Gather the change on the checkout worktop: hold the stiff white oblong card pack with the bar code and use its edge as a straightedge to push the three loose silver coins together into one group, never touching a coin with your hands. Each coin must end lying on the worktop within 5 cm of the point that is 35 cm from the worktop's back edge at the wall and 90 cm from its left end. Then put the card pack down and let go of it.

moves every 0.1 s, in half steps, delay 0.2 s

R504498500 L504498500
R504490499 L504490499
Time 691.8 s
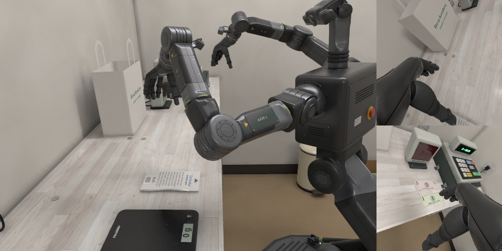C523 R536566599500600500436500577096t515488623i521606624m504606625r487607622l472604602e627541596 L477568479500600500564500423096t515512623i521394624m504394625r487393622l472396602e514575411

R504474499e501476492 L504474499e502482498
R504454497502500502500e504456486 L504456497e505460495
R504442499e502446484 L504442499502500502500e509440489
R504448499500500500500e498452486 L504446500e512438487
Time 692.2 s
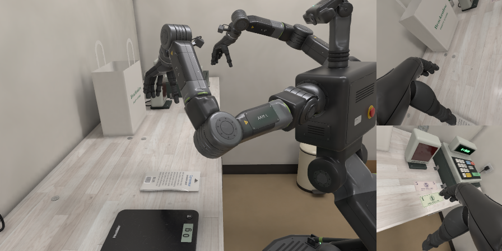C523 R536560599500600501436499577096t515488623i521606624m504606625r487607622l472604602e627536594 L477562479500600500564500423096t515512623i521394624m504394625r487393622l472396602e515570410

R502450500e498452486 L502448502e512436487
R502462502e499456490 L502460502e507448491
R501480504e500468496 L500476502e502472498
Re498486500 L501490504500500500500e496492503
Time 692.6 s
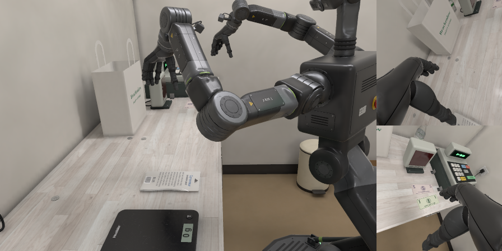C523 R536552599500600500436500577096t515488623i521606624m504606625r487607622l472604602e628526592 L477554479500600500564500423096t515512623i521394624m504394625r487393622l472396602e517557408

R502500502
hold
L502496500
hold
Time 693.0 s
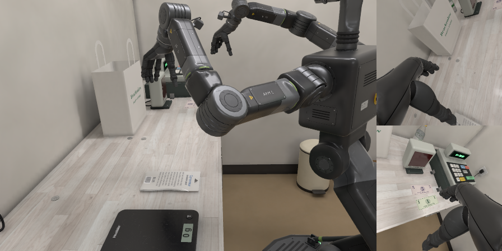C523 R536552599500600500436500577096t515488623i521606624m504606625r487607622l472604602e628525592 L477553479500600500564500423096t515512623i521394624m504394625r487393622l472396602e517557408

hold
Rt518509502i501507497m500503500r500501500
Rt548539497i502520490m500516497r499508497l499502499
Rt560569479i504529482m500529491r498521491l496506496
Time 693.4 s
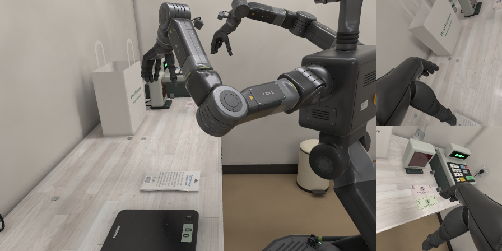C523 R536551599500600500436500577096t518489624i521607624m504607625r487607622l472604602e628525592 L477553479500600500564500423096t515512623i521394624m504394625r487393622l472396602e517556408

Rt538589459i505531476m500538481r497526486l492512490
Rt500581455m501530481r496527481l491514487
Rt482551469m501516488l492513486
Rt483522487i501503496m500505495r498506495l495507493
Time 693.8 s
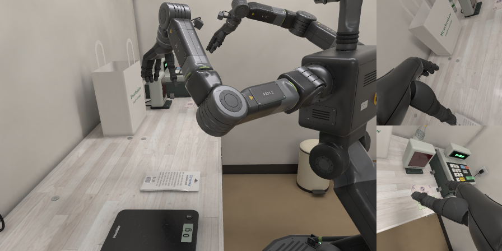C523 R536551599500600500436500577049t578579588i526638603m504646609r484634608l465613596e628525592 L477553479500600500564500423096t515512623i521394624m504394625r487393622l472396602e517556408

Rt489506499i501501499m500494505r500498502
Rt493495508i502492507m500446522r501473517l500494505
Rt488487515i502483513m501400499r505420511l506456517
Rt481481516i502480514m501402458r507401471l515423496
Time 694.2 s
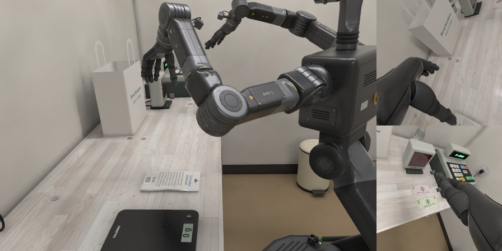C523 R536551599500600500436500577022t558600578i527638604m504638615r483634607l461619590e628525592 L477553479500600500564500423096t515512623i521394624m504394625r487393622l472396602e517556408

Rt479483510i501484510m500442442r506427444l515427462
Rt485489505i501492504m500485461r503473449l519463452
Rt493497499
Rt499498501i500499500m500500494l499501488
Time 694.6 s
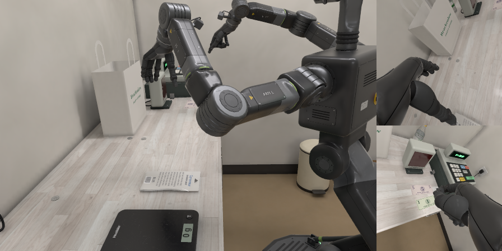C523 R536551599500600500436500577000t535581594i529612621m506540571r490536568l479536567e628525592 L477553479500600500564500423096t515512623i521394624m504394625r487393622l472396602e517556408

R503502494500498500500t500498501i500499500m500501495r500501495l500501495 L502500498498498500500t500498501i500502501m500503500r500503500l500502501
R500520464502488502500t500498501l500501497 L503514490495494495500t500492501i500508501m500508500r500509500l500506503e491524511
R496542431503476504500i501503498e503508508 L506532483491488493500t500489501i500511501m500512500r500512500l500508504e486548518
R495554413503468504500t499500500i501504498e504520513 L507542479491484491500t500488500i500513500m500512500r500512500e487560523
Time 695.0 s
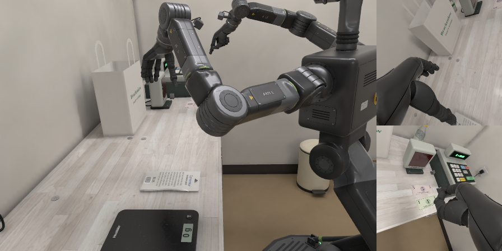C523 R536553597499600501434499575000t533578595i528606624m506540564r490537560l478537555e628525593 L477554478501600499565499424096t515509624i521398625m504397625r487397622l472398604e516558409

R493556408503466504500 L505546476489482491500t500488500i500511500m500512500r500512500l501504502e492552517
R493556410503466506500 L503544476489482491500t500488500i500512500m500512500r500512500l501507503e499540508
R493556410503468506500 L505544476487482490500t500486500i500512500m500512500r500512500l501512503e504530500
R493556412503468506500 L505544474489482489500t500487500i500512500m500512500r500512500l500509502e506528497
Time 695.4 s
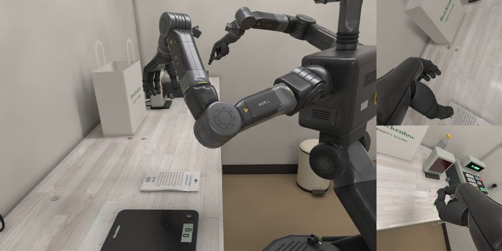C523 R534564579496600503419494558000t533578595i528606624m506540564r490537559l478538555e629530595 L478564473508599493573489433066t515494624i521413626m504412625r488413622l472405607e514568412

R491556410503468506500 L505544476489482489500t500489500i500511500m500512500r500511500l500510500e509528493
R488556414503468506500 L503544476491484489500t500493500i500505500m500505500r500505500l500511500e509524495
R489554412501466508500 L501544476491484489500t500498500i500504500m500504500r500504500e511526493
R486556414501466508500 L503546476492484487500t500498500l500505500e511520491
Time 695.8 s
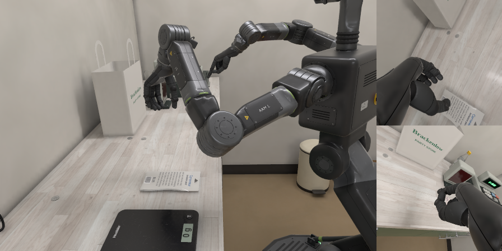C523 R531577559490599505407489536000t533578595i528606624m506540564r490537559l478538555e625535595 L479574468518598488580478444038t515480624i521427625m504426625r488426622l473422609e516574411

R486556414501466508500 L503544476492482487500t500496499i500504499m500503499l500502500e514514486
R484556413501468508500 L503544476491482489500t500499500i500501500m500501500e516512482
R484556413501468508500 L501544476491482489500e516512484
R482556413499468508500 L501544476492484487500e514512488
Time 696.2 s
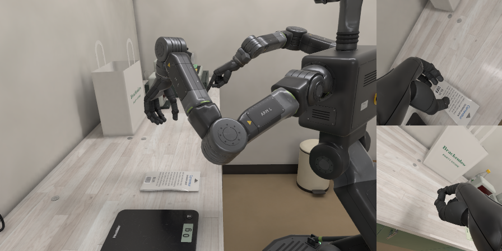C523 R528587543484599503403484516000t533578595i528606624m506540564r490537559l478538555e619542593 L479582463527595486584469455033t515477624i521430625m504428625r488427622l473426609e519578409

R480556413499466508500 L501544476494482487500i500499500e513514490
R480556415499466508500 L501546476494482487500e516516486
R478556415499468508500e459574469 L501544476494482487500e514512488
R478556413499468508500e460580465 L501544476494484487500e516510486
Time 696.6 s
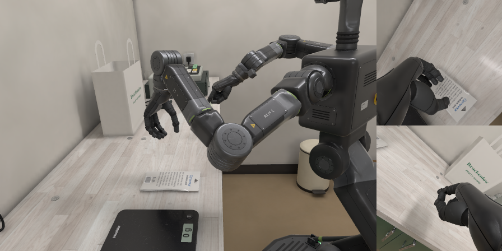C523 R524599526479598499402479494000t533578595i528606624m506540564r490537559l478538555e611550588 L479592458538591485585459467035t515479624i521428625m504428625r488428622l473426609e522580406

R476556412497468508500e463586459 L501544476496484487500e516506484
R476554414497468508500e465578453 L499546474496484487500e516502482
R476556412497468508500e468584448 L499546474496482485500e516500482
R475554412497468508500e471576442 L499544474498482486500e514496484
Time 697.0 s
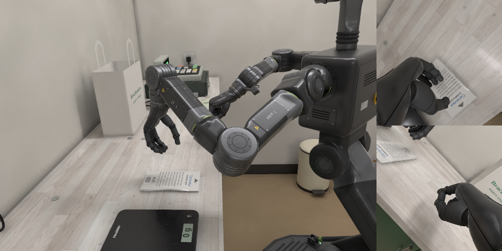C523 R519611508476597492407475472000t533578595i528606624m506540564r490537559l478538555e604567580 L479601453548587487584450478036t515479624i521428625m504428625r488428622l473426609e525582403

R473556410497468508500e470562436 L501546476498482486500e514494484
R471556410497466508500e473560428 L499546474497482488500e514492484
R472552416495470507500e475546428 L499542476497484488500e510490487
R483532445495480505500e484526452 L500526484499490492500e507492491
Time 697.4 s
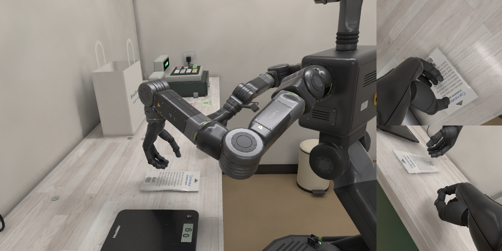C523 R513622489474595485417470453000t533578595i528606624m506540564r490537559l478538555e598580568 L479611447558581492580442489036t515479624i521428625m504428625r488428622l473426609e527580400

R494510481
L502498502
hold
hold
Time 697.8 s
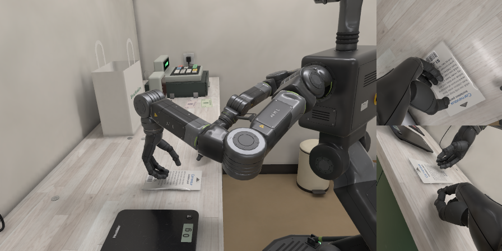C523 R511626482473595481422467446000t533578595i528606624m506540564r490537559l478538555e596583562 L479614445561579495579439493036t515479624i521428625m504428625r488428622l473426609e528579399

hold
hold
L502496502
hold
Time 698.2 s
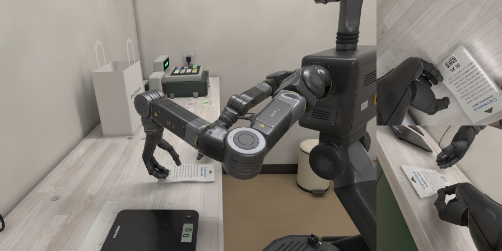C523 R511626482473595481422467446000t533578595i528606624m506540564r490537559l478538555e596583562 L479614445561579495579439493036t515479624i521428625m504428625r488428622l473426609e528579399

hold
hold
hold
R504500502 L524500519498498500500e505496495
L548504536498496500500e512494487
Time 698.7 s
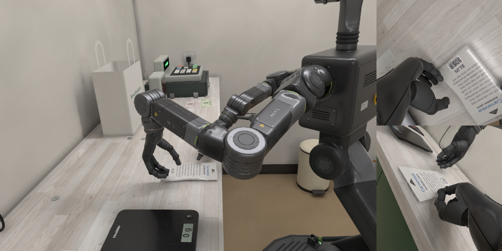C523 R511626482473595481422467446000t533578595i528606624m506540564r490537559l478538555e596583562 L479614446561579495579439493036t515479624i521428625m504428625r488428622l473426609e528579399

R505498505 L563506548500494500500
R505498505 L561506546502494500500
R505498505 L553512541500494500500
L542520533
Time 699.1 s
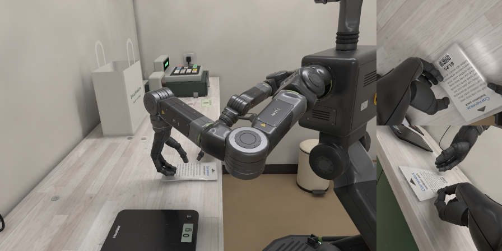C523 R511626482473595481422467446000t533578595i528606624m506540564r490537559l478538555e597583563 L488615452561579496579439496036t515479624i521428625m504428625r488428622l473426609e530580397

R503498504 L526528521500496498500
R503498504 L508530513
R505498505 L488520519
R503498504 L476514533500500500500
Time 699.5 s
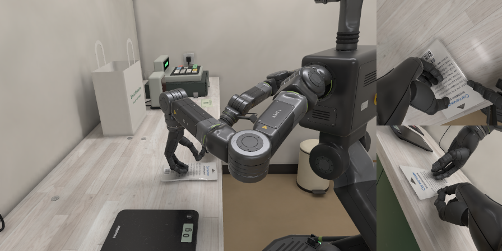C523 R512626483473595481422467446000t533578595i528606624m506540564r490537559l478538555e597583564 L495620458561579498579439498034t515479624i521429625m504430625r488428622l473426609e531581397

R501500506 L464510544i500495501m500491502
R499500508 L462506548i500493501m500489503
R501500506 L467496538m500487503
R503500506 L472484529i501491502m500485504r500498500
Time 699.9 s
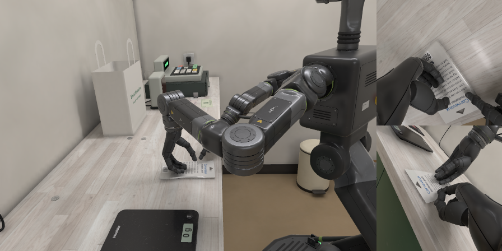C523 R513626483473594481422467446000t533578595i528606624m506540564r490537559l478538555e597583564 L489620465561580498580439498029t515479624i521433624m504436623r488429621l473426609e524573401

L462474515m500486503r500499500
R505498505 L445470507
L425474503i500502500m500501500
R505496505 L411484505i500503499m500506499
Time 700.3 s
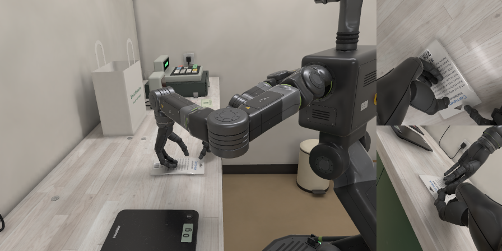C523 R513627484473595481422467446000t533578595i528606624m506540564r490537559l478538555e598584565 L481617469561579498579439498041t515478624i521424626m504421627r488427622l473426609e518565406

R505498505 L403492504i500503499m500507499
R505498505 L409496505
L441496505
L477496503
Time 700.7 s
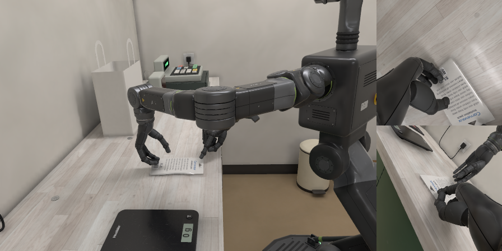C523 R514626485473595481422467446000t533578595i528606624m506540564r490537559l478538555e598584566 L464615469562579498578438498036t515479624i521428625m504427626r488427622l473426609e511549418

hold
hold
hold
L504498500
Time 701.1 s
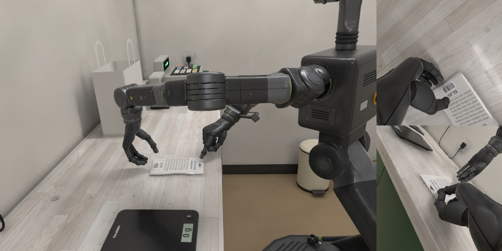C523 R514626485473595481422467446000t533578595i528606624m506540564r490537559l478538555e598584566 L459615470562579498579438498036t515479624i521428625m504428626r488427622l473426609e510548421

hold
R504496502 L506498499
hold
hold
L504498500
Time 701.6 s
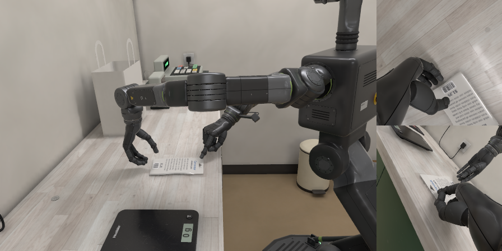C523 R514626485473595481422467446000t533578595i528606624m506540564r490537559l478538555e598584566 L459615469561579498579439498036t515479624i521428625m504428626r488427622l473426609e510548420

hold
hold
R494512501 L498508502500502500500
R486526502 L496518503
R488534503 L493524505500502500500
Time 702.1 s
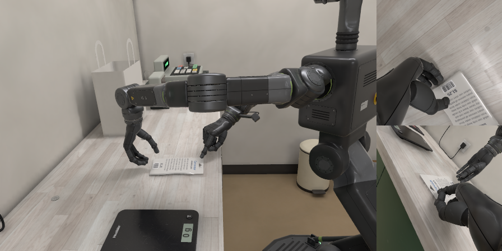C523 R513627485473595481422467446000t533578595i528606624m506540564r490537559l478538555e598584566 L459616470561579498579439498036t515479624i521428625m504428626r488427622l473426609e510548421

R496530500e502528484 L493522505500502500500
R502520500e503526488 L496514503
Ri500502498 L500504502
Ri500500498
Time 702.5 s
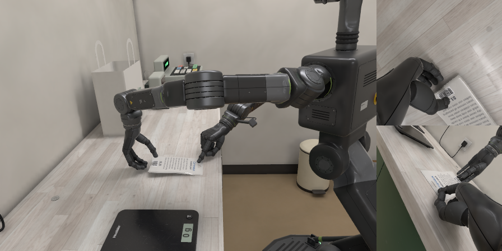C523 R512632485473594480423466446000t532578595i529611622m506540564r490537559l478538555e599588564 L458620470562579497579438496036t515479624i521428625m504428626r488427622l473426609e508548424

hold
Ri500495499
Ri500496499
Ri499494501
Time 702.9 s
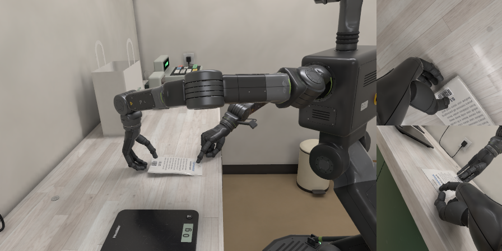C523 R512633485473594480423466446000t532578595i529614619m506540564r490537559l478538555e599589564 L457621470562579497579438496036t515479624i521428625m504428626r488427622l473426609e508548424

L502496502
Ri499494503
L502496500
Ri499493504
hold
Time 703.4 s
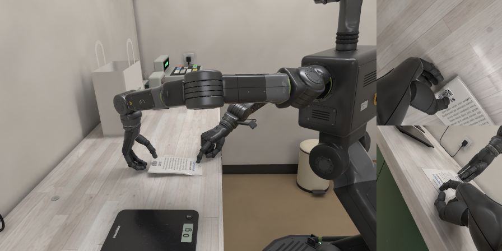C523 R512633485473594480423466446000t532578595i529614618m506540564r490537559l478538555e599588564 L457620470562579497579438496036t515479624i521428625m504428626r488427622l473426609e508547424

Ri499492504
R504506502 L504502500
R504514502i499490504 L508510501
R502516502i500493503 L518512502
R501514504 L532508500
L540502499
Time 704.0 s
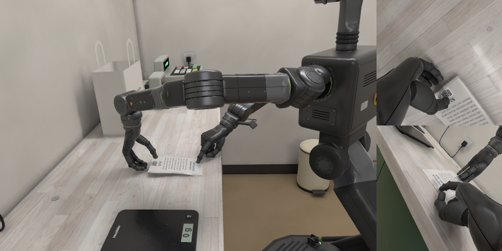C523 R512633485472594479423465446000t532578595i529614619m506540564r490537559l478538555e599589564 L458622470562579497579438496036t515479624i521428625m504428626r488427622l473426609e508548424

Ri500491504 L545502495500500500500m500499500
Ri499490504 L547502496r500501500
Ri499489504 L549502496
Ri498488505 L538502499
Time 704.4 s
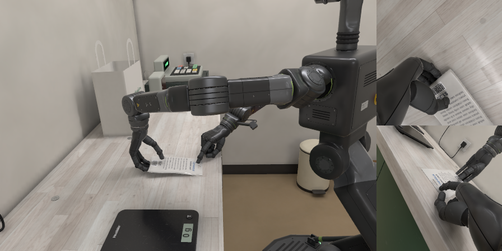C523 R512633485471593479423465447000t532578595i530615619m506540564r490537559l478538555e599589564 L465622470560580497580439496035t515479624i521428625m504429625r487427622l472424609e512552416

Ri498487505 L522502501l500502500
Li499501500m500498500l500502500
R501514504i497485505 L508502501t500499500
Ri497484505 Ll500502500
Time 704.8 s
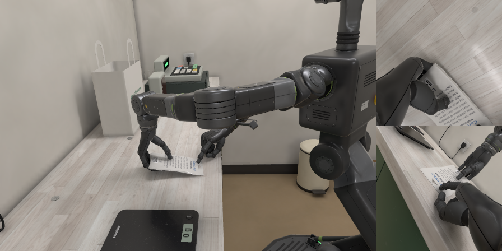C523 R512633485471593478424464447000t532578595i531615619m506540564r490537559l478538555e599589564 L470622470561580497579439496036t515479624i521427625m504429625r488428622l472425609e513555413

hold
Ri497484505 L506498499
R501512506i496481506 L508482499m501498501
R501508506 L510464499i501500500m500501501r500502500
R501504506i496480507 L514448502t500495499i500502500m500501500r500505500
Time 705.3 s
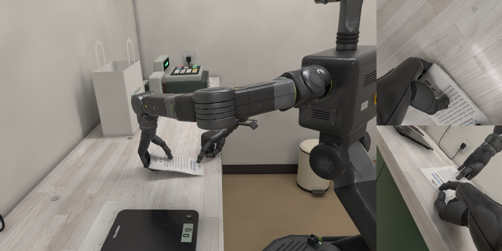C523 R512633484471593478424463447000t532578595i530614619m506540564r490537559l478538555e599590564 L471621470561579497579439496036t515478624i520427625m504427625r488428622l472426609e514556412

R503498506i496482506 L516446502500500502500t501488498i500506499m500503499
R503478508i496481506 L520446500500500504500t501483496i500509498m500504498
R501456508i496483505 L524448501500500504500m500503499
R507434511505504495500i497487503 L530450500500500504500t501491497i500505499m500503499l500501500
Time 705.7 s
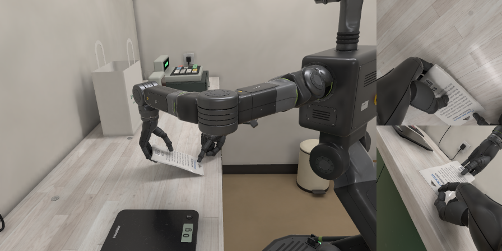C523 R512630485472594479423465446000t532578595i529604624m506540564r490537559l478538555e599588565 L474611470560580497580440496022t516468623i521432624m504430625r488432622l472427609e515558410

R518426516502508496500i500504499 L534452500499500506500t500495499i500504500m500504500r500503500
R538434537502516498500i502511497 L540456499499500506500t500495499i500505500m500504500r500504500l500501500
R554448555502522498500i502513497e530496550 L542462499499500506500t500494498i500505499m500504499l500501500
R565460564502526496500i502510497e540504555 L540470501501500506500t501492497i500507498m500504499r500503500e512522487
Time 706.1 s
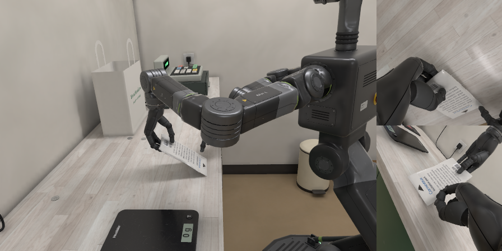C523 R516616490472595483419468452000t532578595i527601624m506540564r490537559l478538555e599580570 L481601469556583497583444497008t516460621i521438624m504435624r488435622l473428609e517564407

R568468569500528496500i501507498e542498553 L530470502501502510500t501491497m500504499r500503500l500501500
R568470569500528496500i501504498e539472557 L516454504500502520500m500503500
R566470569500530496500e538464555 L501434510498502532500m500503500r500503499l500501500
R566470569502530496500e537470547 L484436530499502538500t501491497i499507499r500503499
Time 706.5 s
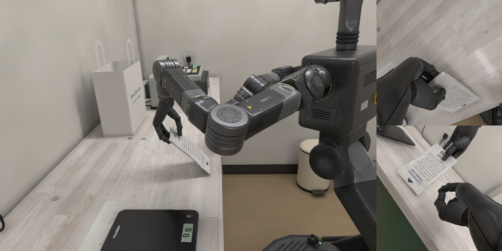C523 R529609504472595489410470468000t532578595i528610622m506540564r490537559l478538555e608579582 L485594470547588497588453496006t517459621i521438624m504438624r487437622l473428609e519567405

R568470569502530496500e541482543 L470452549499504538500t501490496i499508498l500501500
R566470569500528496500e542484539 L460472564500504536500m500503499
R564470568500528496500e542484537 L455484569500504536500t500489496i500509497l500501500
R562470568500530496500e540482533 L453490569502504536500m500503499l500501500
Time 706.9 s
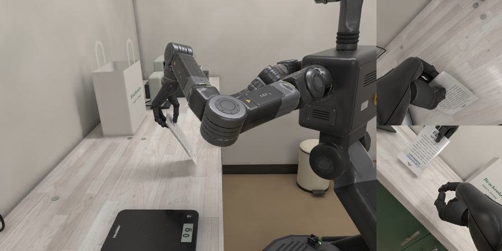C523 R541604516472596495406471484000t532578595i529610621m506540564r490537559l478538555e616575592 L479586478525597496596474494006t517459621i521438624m504438624r487439621l473429609e516559409

R562470568501530494500e541480531 L453492569501504538500
R562470568501530494500 L455494567503504539500r500501500l500501500
R562470566500528496500 L458498565504504537500t500488495l500501500
R560470566500530496500 L458502565504504537500
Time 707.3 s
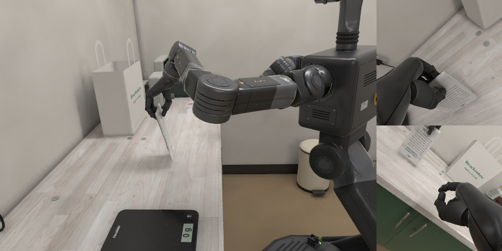C523 R554598531474597501404474506000t532578595i529610621m506540564r490537559l478538555e625571599 L467585493497600496600502491005t517459621i521439624m504439624r487439622l473430609e513548415

R560470566500530496500 L456504565502504536500
R558470568500530496500 L456508565501504538500
R558470566499528494500 L456510563503504539500
R558470566499530494500 L456514561504504537500
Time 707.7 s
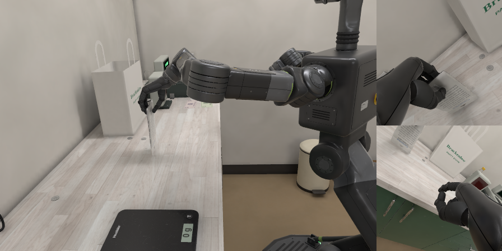C523 R564593543476597506406475523000t532578595i529610621m506540564r490537559l478538555e635567604 L458586504476597496596524489005t517459621i521439624m504439624r487439622l473431609e509539425

R556470565499530496500 L454518561506504537500
R554470565499530496500 L452522561506506537500
R551472563499526496500 L452524559504506537500
R535480541500518498500 L451526558503504539500e487492591
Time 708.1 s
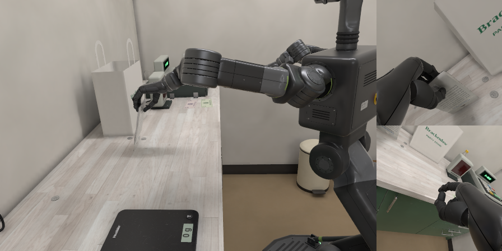C523 R575587556480598509412478542000t532578595i529610621m506540564r490537559l478538555e647562609 L448589516452588500587547487005t517459621i521439624m504439624r487439622l473431609e506536438

R516490518 L453526555504504537500e492488598
Re496506500 L469516537503502525500e496494566
L488506513503500510500e499500528
hold
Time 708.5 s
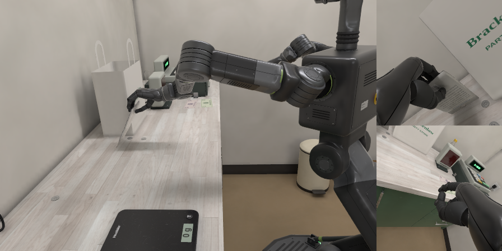C523 R579585562482598510416479549000t532578595i529610621m506540564r490537559l478538555e651560610 L438594527434575502574565485005t517459621i521439624m504439624r487439622l473431609e504535455

R504498497 L502494496
L502496498
hold
hold
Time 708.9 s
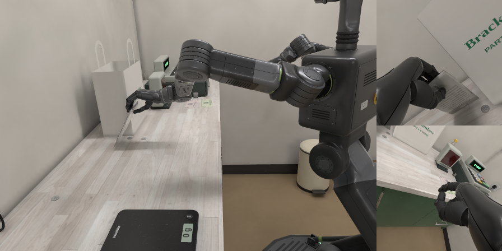C523 R579585562482598510415479549000t532578595i529610621m506540564r490537559l478538555e651561610 L438594527433575503574566486005t517459621i521439624m504439624r487439622l473431609e504535455

L502498500
hold
hold
R504498500
hold
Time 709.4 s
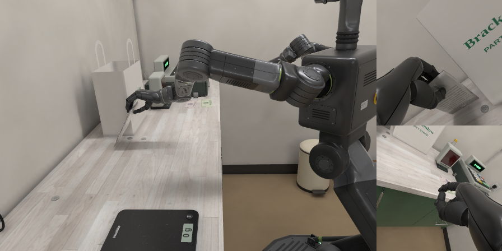C523 R579585562482598510415479549000t532578595i529610621m506540564r490537559l478538555e651561610 L438594527434575503574566486005t517459621i521439624m504439624r487439622l473431609e504535455

hold
L513504512501502504500
L522512521503502506500
L524520517503502506500
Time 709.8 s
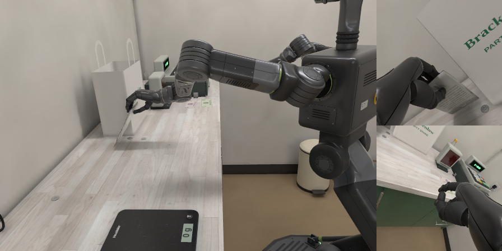C523 R579585562482598510415479549000t532578595i529610621m506540564r490537559l478538555e651561610 L438594528433574503573567486005t517459621i521439624m504439624r487439622l473431609e504535456

L528522505
L555516495
L588504491t499487495i499510497l500501500
L608496489
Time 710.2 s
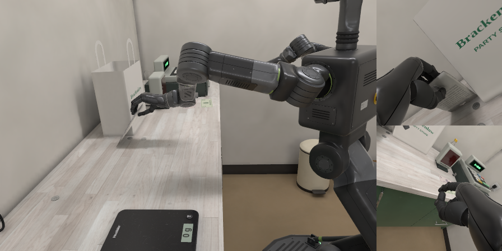C523 R579585562482598510415479549000t532578595i529610621m506540564r490537559l478538555e651561610 L444599530431572505571569486005t517459621i521439624m504439624r487439622l473431609e503537459

L608496489
L586498492
L559498495
L529494497t500486494m500504499l500501500
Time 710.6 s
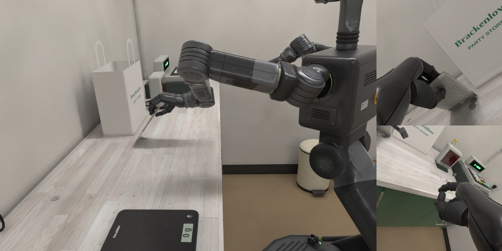C523 R579585562482598510415479549000t532578595i529610621m506540564r490537559l478538555e651561610 L465598528431572505571569486005t516459622i520439625m504439624r487439622l473432609e503535459

L506484499
L484460498
L469442492500496498500
L452450466500490496500
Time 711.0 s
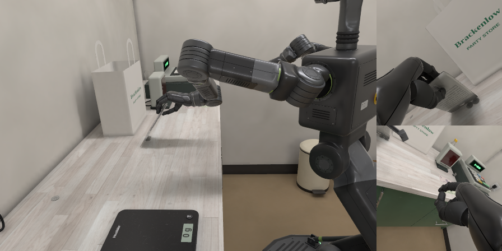C523 R579585562482598510415479549000t532578595i529610621m506540564r490537559l478538555e651561610 L465594528431572505571569486005t516459622i520439625m504439624r487439622l473432609e504534458

L441474440500482496500i500511497r501500500l500501500
L433490421500478496500
L431494419500476496500
L432494417501476494500
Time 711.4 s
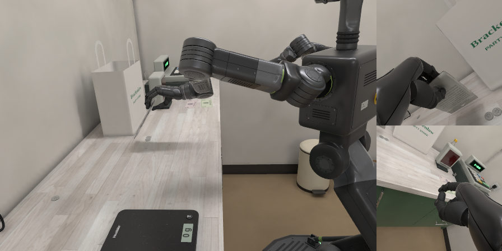C523 R579585562482598510415479549000t532578595i529610621m506540564r490537559l478538555e651561610 L455589517433574498574567494005t516459622i520439625m504439624r488439622l473433609e505533447

L432496417499476494500t500485494i500511496m501505499l500501500
L431494419500478496500
L430494417500478496500
L430494415500476496500
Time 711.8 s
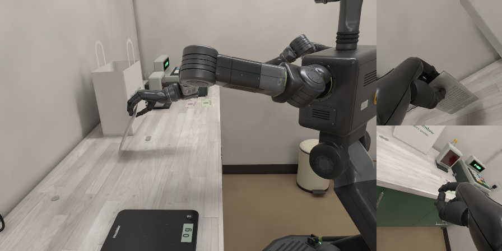C523 R579585562482598510415479549000t532578595i529610621m506540564r490537559l478538555e651561610 L440589500437577488577564506005t516459622i521439625m504439625r488438622l473434609e506537437

L430494415500476496500r499500500l500501500
L428494415500476496500
L428494413502476496500
L428494413502478496500
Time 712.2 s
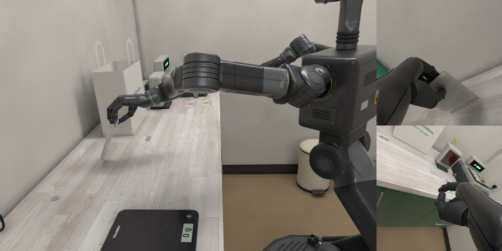C523 R579585562482598510415479549000t532578595i529610621m506540564r490537559l478538555e651561610 L426589483443579478577561519005t516459622i521439625m504439625r487438622l473435609e507540431

L426496410502478496500l500501500
L426496410502476496500
L428494413502476496500
L428492413500478496500
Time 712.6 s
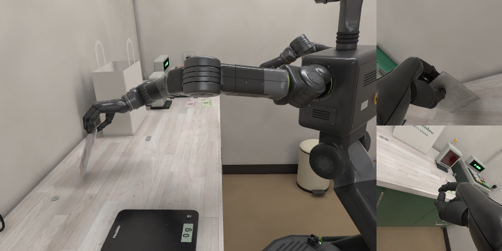C523 R579585562482598510415479549000t532578595i529610621m506540564r490537559l478538555e652561610 L411589464450582471575557533005t516459622i521439625m504439625r487438622l473436609e507541431

L428492413502478498500
L432494415502478498500t500484493l500501500
L435494420502480498500
L456494446502488498500
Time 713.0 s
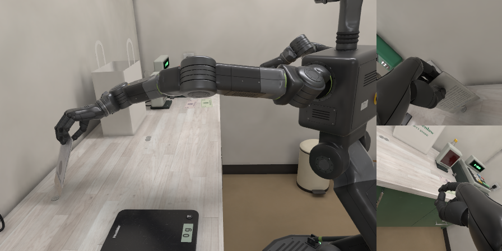C523 R579585562482598510415479549000t532578595i529610621m506540564r490537559l478538555e652561610 L397589446457584466570555545005t516459622i521439625m504439625r487438622l473436609e504543438

L482494480500494500500
L500496500
hold
Lt501485493r501504499l500502500
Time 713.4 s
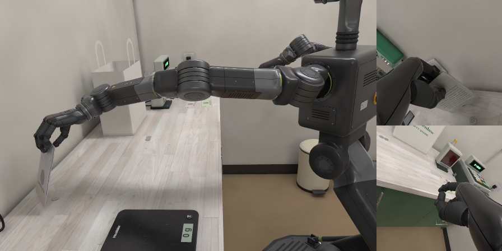C523 R579585562482598510415479549000t532578595i529610621m506540564r490537559l478538555e652561610 L391588439461584464568553550005t516459622i521439625m504439625r487438622l473436609e502546445

hold
L504498500
L507514507500498500500
L516536514500494500500r500501500l500502500e497500524
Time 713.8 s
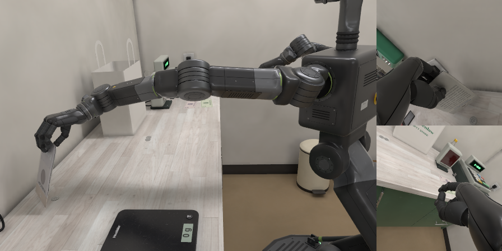C523 R579585562482598510415479549000t532578595i529610621m506540564r490537559l478538555e652561610 L391589439460584463568554550005t517459622i521439625m504439625r488440622l472438609e502546445

L538534535500494500500e502478516
L564514554
L583498567
L588496567
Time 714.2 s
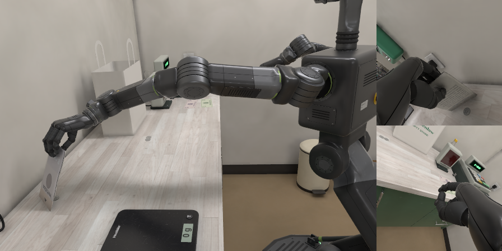C523 R579585562482598510415479549000t532578595i529610621m506540564r490537559l478538555e652561610 L397594445461584462567554552005t517459622i521439625m504440625r488440622l472440609e503542446

L588496567t500484493l500502500
L586498569
L586498571
L586498573
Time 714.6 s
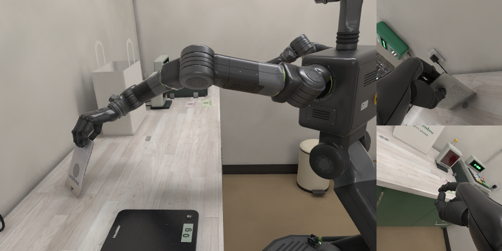C523 R579585562482598510415479549000t532578595i529610621m506540564r490537559l478538555e652561610 L416594460461584462566554552005t517459622i521439625m505440625r488440622l472441610e505536442

L586496573
L586496571
L586496571
L586498571
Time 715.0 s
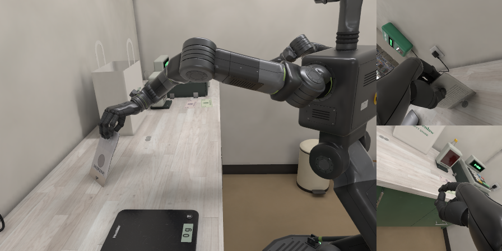C523 R579585562482598510415479549000t532578595i529610621m506540564r490537559l478538555e652561610 L430595473461584462566554552005t517459622i521439625m505440625r488440622l472441610e506532446

L586498571
L586498573
L584498571
L579498564
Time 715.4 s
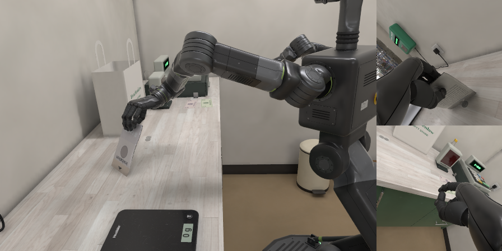C523 R579585562482598510415479549000t532578595i529610621m506540564r490537559l478538555e651561610 L447595487461584462566554552005t517459622i521439625m505440625r488440622l472441610e506529454

L562496550
L544496536t500483492m500505498l502501500
L517490512
L491478491
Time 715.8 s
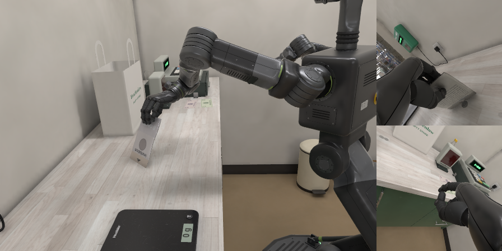C523 R579585562482598510415479549000t532578595i529610621m506540564r490537559l478538555e651561610 L459594498461584462566554552005t517459622i521439625m504440625r488440622l472441610e507527463

L482458482500504498500
L487446488500512498500t500484493m500504498r500503499l499501500
L504456502500524500500
L516478514500534502500
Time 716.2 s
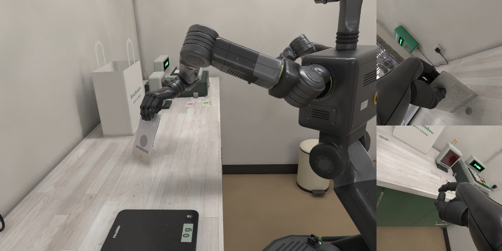C523 R579585562482598510415479549000t532578595i529610621m506540564r490537559l478538555e651561610 L456588496461585463569553549005t517459622i521439625m504440625r488440622l473441610e508524458

L523494523500540502500
L521498523500540500500
L520500521500540500500t500483492i499512496r500501500l500499500e507494463
L518500518500540500500e507496461
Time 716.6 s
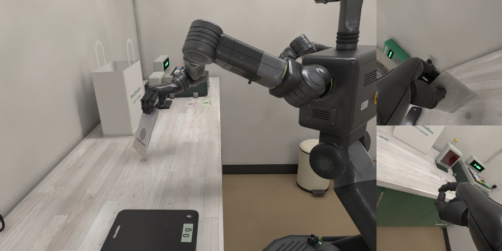C523 R579585562482598510415479549000t532578595i529610621m506540564r490537559l478538555e651561610 L459586500453584474579554531005t517459622i521439625m504440625r488441622l473442610e509522451

L518500518500540500500
L516498518500540500500t500484493i500512496l500502499
L514500518500540500500
L512500518500540500500
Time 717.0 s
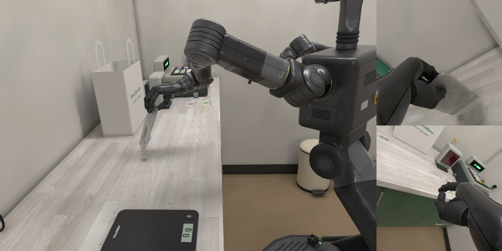C523 R579585562482598510415479549000t532578595i529610621m506540564r490537559l478538555e651561610 L462586505447584490584554505004t517459622i520439625m504440625r488441622l473442609e511522442

L510500515500540500500
L508498515500540500500
L506498517500542500500
L504500517500542500500
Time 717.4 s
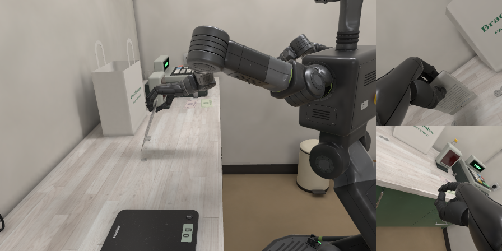C523 R579585562482598510415479549000t532578595i529610621m506540564r490537559l478538555e651561610 L463587509447584505582553481005t517459622i521439625m504440625r488441622l472442609e512526431

L502500516500540500500
L500500516502540500500e513544443
L498498516502540500500l500499500
L496500518500540500500
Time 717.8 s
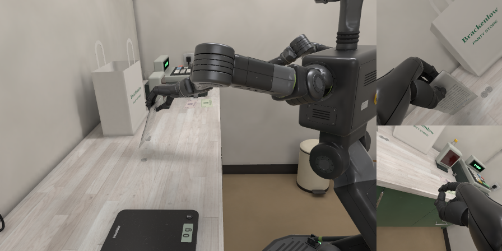C523 R579585562482598510415479549000t532578595i529610621m506540564r490537559l478538555e651561610 L463587512449584518575553461005t517459622i521439625m504440625r488441622l472442609e514534419

L494498517500540500500
L492500519500540500500
L492500519500540500500
L489500521500542500500
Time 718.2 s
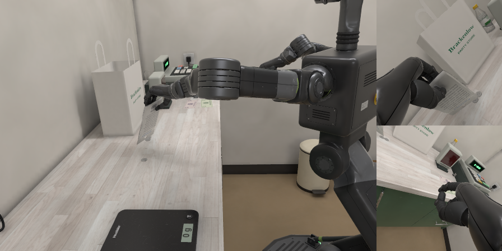C523 R579585562482598510415479549000t532578595i529610621m506540564r490537559l478538555e651561610 L462587516456584531562553442005t517459622i521439625m504440625r488441622l473441609e516540413

L487498523500542500500t499484493l500501500
L487498525500540500500
L485498524500540500500
L485498526502540498500
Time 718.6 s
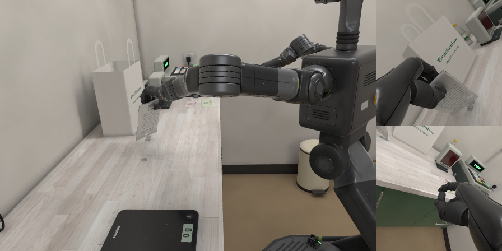C523 R579585562482598510415479549000t532578595i529610621m506540564r490537559l478538555e651561610 L460588521467585541543553427005t517459622i521439625m504440625r488441622l472441609e516536415

L482500528500542498500
L482500528500540500500
L480498530500540500500
L482498530502540500500
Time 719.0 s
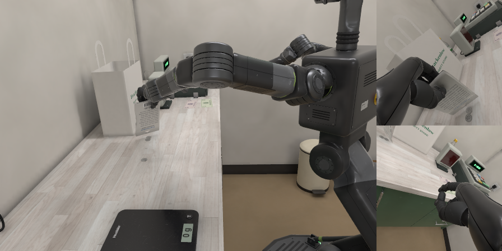C523 R579585562482598510415479549000t532578595i529610621m506540564r490537559l478538555e651561610 L456588526480585549521552417005t517459622i521439625m504440625r488441622l472441609e512532425

L489498523502528500500
L497500512
L504496502500502500500
Lt498484493i500513495m500505498r500500501
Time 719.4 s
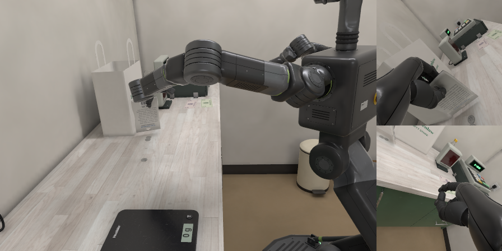C523 R579585562482598510415479549000t532578595i529610621m506540564r490537559l478538555e651561610 L453589531490585552505553415005t517459622i521439625m504440625r488441622l472441609e508533434

L504496499
L502506496500502502500
L499524490498510504500r500503499
L500536470498514504500
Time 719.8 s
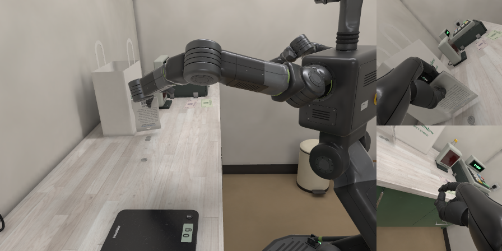C523 R579585562482598510415479549000t532578595i529610621m506540564r490537559l478538555e651561610 L454589530490585552504553415005t516459622i521439625m504440625r487441623l472441609e508533435

L506524436
L513506409e522522420
L519494396
L519496396e536514418
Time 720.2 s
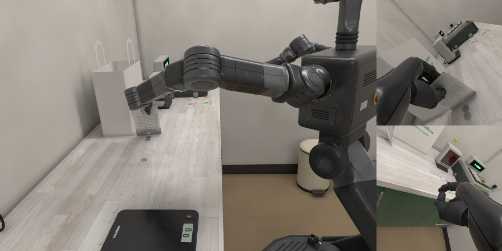C523 R579585562482598510415479549000t532578595i529610621m506540564r490537559l478538555e651561610 L454594519492585552498552415005t516460622i521440625m504440624r487441623l472442609e509537427

L518498399e536502434
L516498403e537490446
L516498401e538476456
L516496401
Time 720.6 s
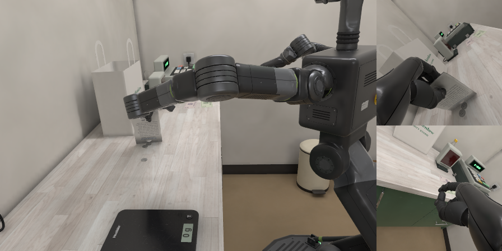C523 R579585562482598510415479549000t532578595i529610621m506540564r490537559l478538555e652561610 L457594499492585552498552415005t516460622i521440625m504440624r487441623l472442609e517538413

L515496407
L511498423
L509498443
L504492466
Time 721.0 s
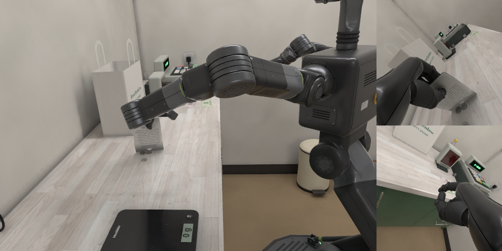C523 R579585562482598510415479549000t532578595i529610621m506540564r490537559l478538555e652561610 L460594482492585552498552415005t516460622i521440625m504440624r487441623l472442609e523533407

L500480504
L500468532496498500500
L512454536490494499500
L523446523484486498500
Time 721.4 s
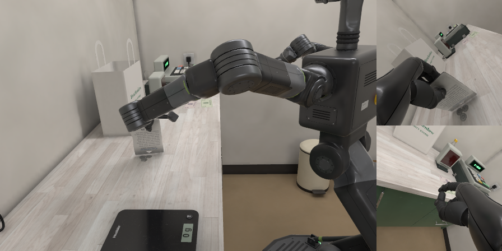C523 R579585562482598510415479549000t532578595i529610621m506540564r490537559l478538555e652561610 L460590481492586551499551414005t516460622i521440625m504440624r487441623l472442609e525530407

L535456508478480497500
L540474499476476495500
L539488495475474493500
L533492496473472491500
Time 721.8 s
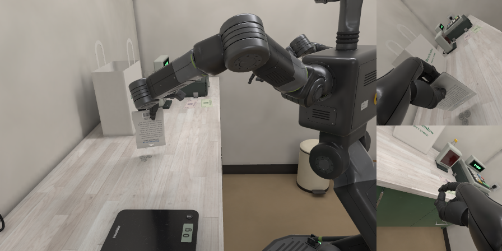C523 R579585562482598510415479549000t532578595i529610621m506540564r490537559l478538555e652561610 L466584482489592538510539409005t516460622i521440625m504440624r487441623l472442609e532515410

L529494497473474491500
L527494497473474489500e534436551
L523494497475474487500e530446552
L519496492475474487500e525452557
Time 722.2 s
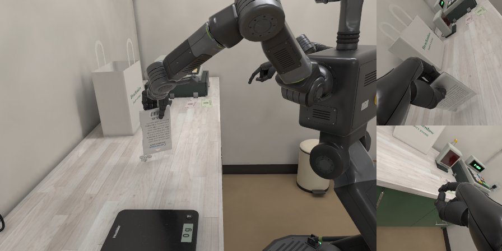C523 R579585562482598510415479549000t532578595i529610621m506540564r490537559l478538555e651561610 L472583480490598519530521407005t516460622i521440625m504440624r487441623l472442609e540501418

L515502490476474485500e519460557
L512504487476474485500e512476536
L510506487476474483500e502492514
L506506483478474481500e497498506
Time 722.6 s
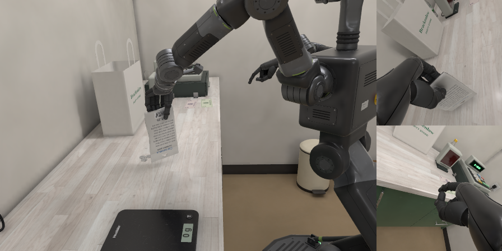C523 R579585562482598510415479549000t532578595i529610621m506540564r490537559l478538555e651561610 L476584477500600499550499413005t516460622i521440625m504440624r487441623l472442609e544493428

L503506478478472481500e493500511
L499510474480472481500e488500517
L497512471480472479500e485502522
L498514469481472477500t500483492r500501500l499500500e481502526
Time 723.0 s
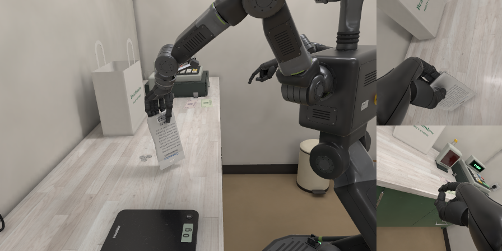C523 R579585562482598510415479549000t532578595i529610621m506540564r490537559l478538555e651561610 L476586472515598486563480425005t516460622i521440625m504440624r487441623l472442609e543493430

L498518466483474478500
L497518461485474478500
R502500500 L495522455485474476500
L494522451485472476500
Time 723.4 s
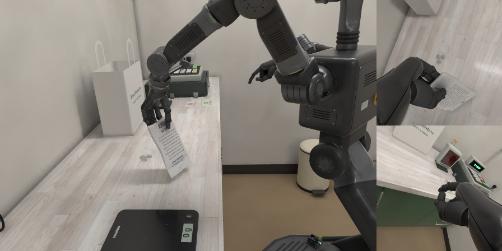C523 R579585562482598510415479549000t532578595i529610621m506540564r490537559l478538555e651561610 L476589465531593480570464439005t516459622i521439625m504440624r487441623l472441609e538494436

L494526447487474474500
L498522451489478476500
L500514470494486485500
hold
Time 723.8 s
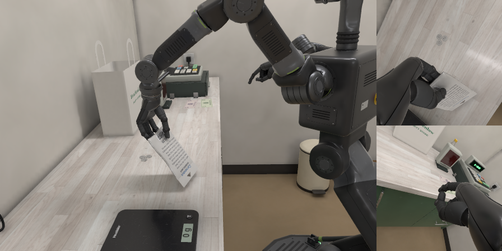C523 R579585562482598510415479549000t532578595i529610621m506540564r490537559l478538555e651561610 L476594454552583479571445457005t516459622i521440625m504440624r487441623l472441609e531498440

hold
hold
L500518502490498497500t499484493i499511496l501500500
L498540502485494492500t500493497i500505498m500502499r500501500
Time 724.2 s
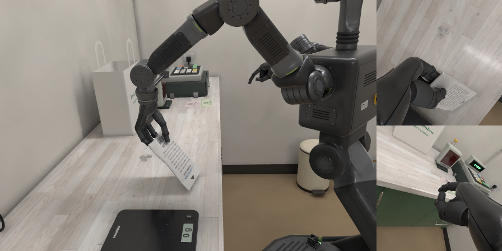C523 R579585562482598510415479549000t532578595i529610621m506540564r490537559l478538555e652561610 L476595453553582480572444459005t516459622i521439625m504440624r487441623l472441609e530498440

L496548500485492492500t500501500i500499500m500499500r500499500l500499500
L494538497492492499500l499500500
L492534497496494503500t500501500i500499500m500499500r500499500l499499500
L492534499498496504500t500501500i500499500m500498500r500498500l500498500
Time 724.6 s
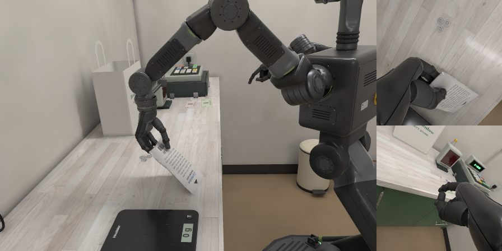C523 R579585562482598510415479549000t532578595i529610621m506540564r490537559l478538555e651561610 L475603453557579476571438467008t517461622i521438625m504439625r487440623l471440609e525502447

L487538504t500503500i500497500m500497500r500496500
L483540508t499513501i500490500m500491500r500490499l501491500
L481540510t499522501i500485500m500487500r500485499l501482499
L483540510t499517502i500489501l500488500
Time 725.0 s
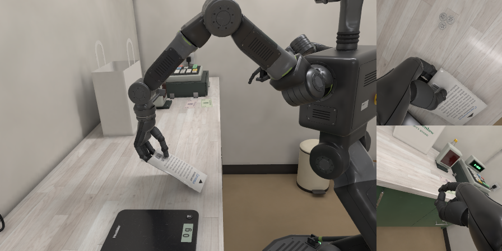C523 R579585562482598510415479549000t532578595i529610621m506540564r490537559l478538555e651561610 L472611453557579476572438469016t516465622i521434625m504435625r487436623l472437610e520507449

L483540510i500496500l500491499
L479536509m500498501l500497500e473536503
L468524514e473538505
L459512519t500501500m500499500r501499500e475538509
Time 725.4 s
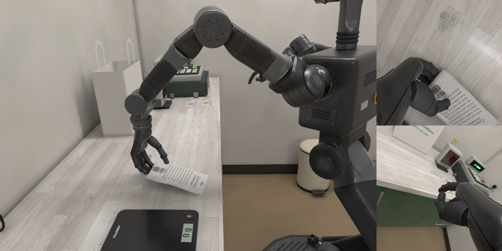C523 R579585562482598510415479549000t532578595i529610621m506540564r490537559l478538555e651561610 L468619455557579476572438469043t515482624i521424625m504424625r487424622l472422609e514514450

L453498524500500502500i500499500
L455482523501500506500t500502500i500498500m500497500r500498500l500498500
L468442516506500515500t500506500i500493500m500493500r500493500l501495500
L487404506511500524500t500503500i500497500m500497500r500497500l500497500
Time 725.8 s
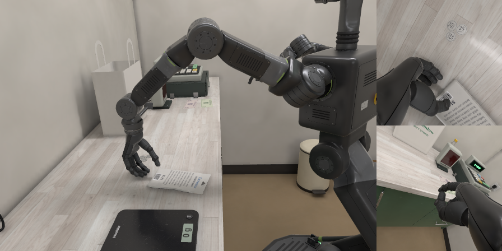C523 R579585562482598510415479549000t532578595i529610621m506540564r490537559l478538555e651561610 L457619460555580476574440468046t515484624i521423625m504422625r488422622l472420609e510520452

L502382500512500530500t500507500i500493500m500494500r500493499l500493500
L506390497512500530500t500509500i500491500m500492500r500492499l500491499
L504428499508500519500i500492500r500492500
L502470500
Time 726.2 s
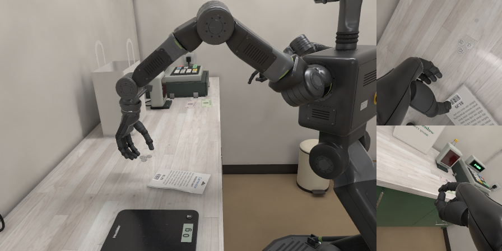C523 R579585562482598510415479549000t532578595i529610621m506540564r490537559l478538555e652561610 L456600460540590482583456465060t515490624i521415625m504416625r488415621l472412609e521505447

hold
hold
L502500500500500500500
hold
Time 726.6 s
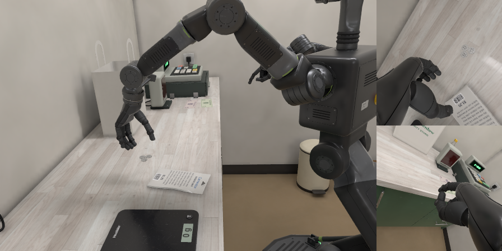C523 R579585562482598510415479549000t532578595i529610621m506540564r490537559l478538555e651561610 L456597460537591483584459464069t515495624i521411625m504411625r488410622l473408608e523503446

hold
hold
hold
hold
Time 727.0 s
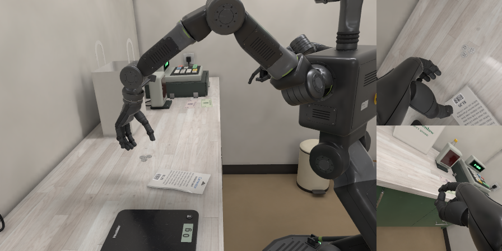C523 R579585562482598510415479549000t532578595i529610621m506540564r490537559l478538555e651561610 L456597460537591484584459464069t515495624i521411625m504411625r488410622l473408608e524503446

hold
hold
hold
hold
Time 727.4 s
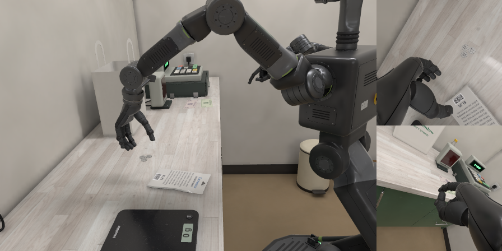C523 R579585562482598510415479549000t532578595i529610621m506540564r490537559l478538555e651561610 L456597460537591484584459464069t515495624i521411625m504411625r488410622l473408608e523503446

hold
hold
hold
hold
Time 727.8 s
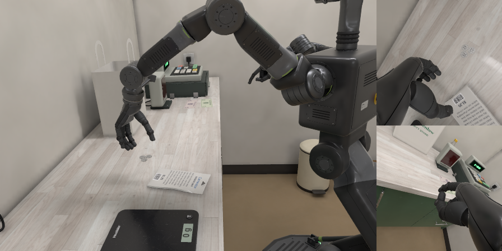C523 R579585562482598510415479549000t532578595i529610621m506540564r490537559l478538555e651561610 L456597460537591484584459464069t515495624i521411625m504411625r488410622l473408608e523503446

hold
hold
hold
hold
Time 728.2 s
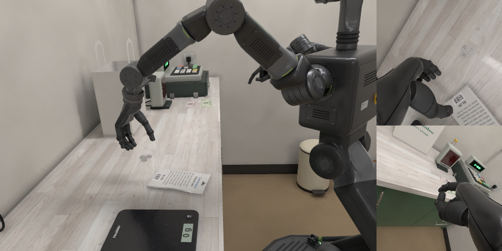C523 R579585562482598510415479549000t532578595i529610621m506540564r490537559l478538555e651561610 L456597460537591484584459464069t515495624i521411625m504411625r488410622l473408608e523503446

done
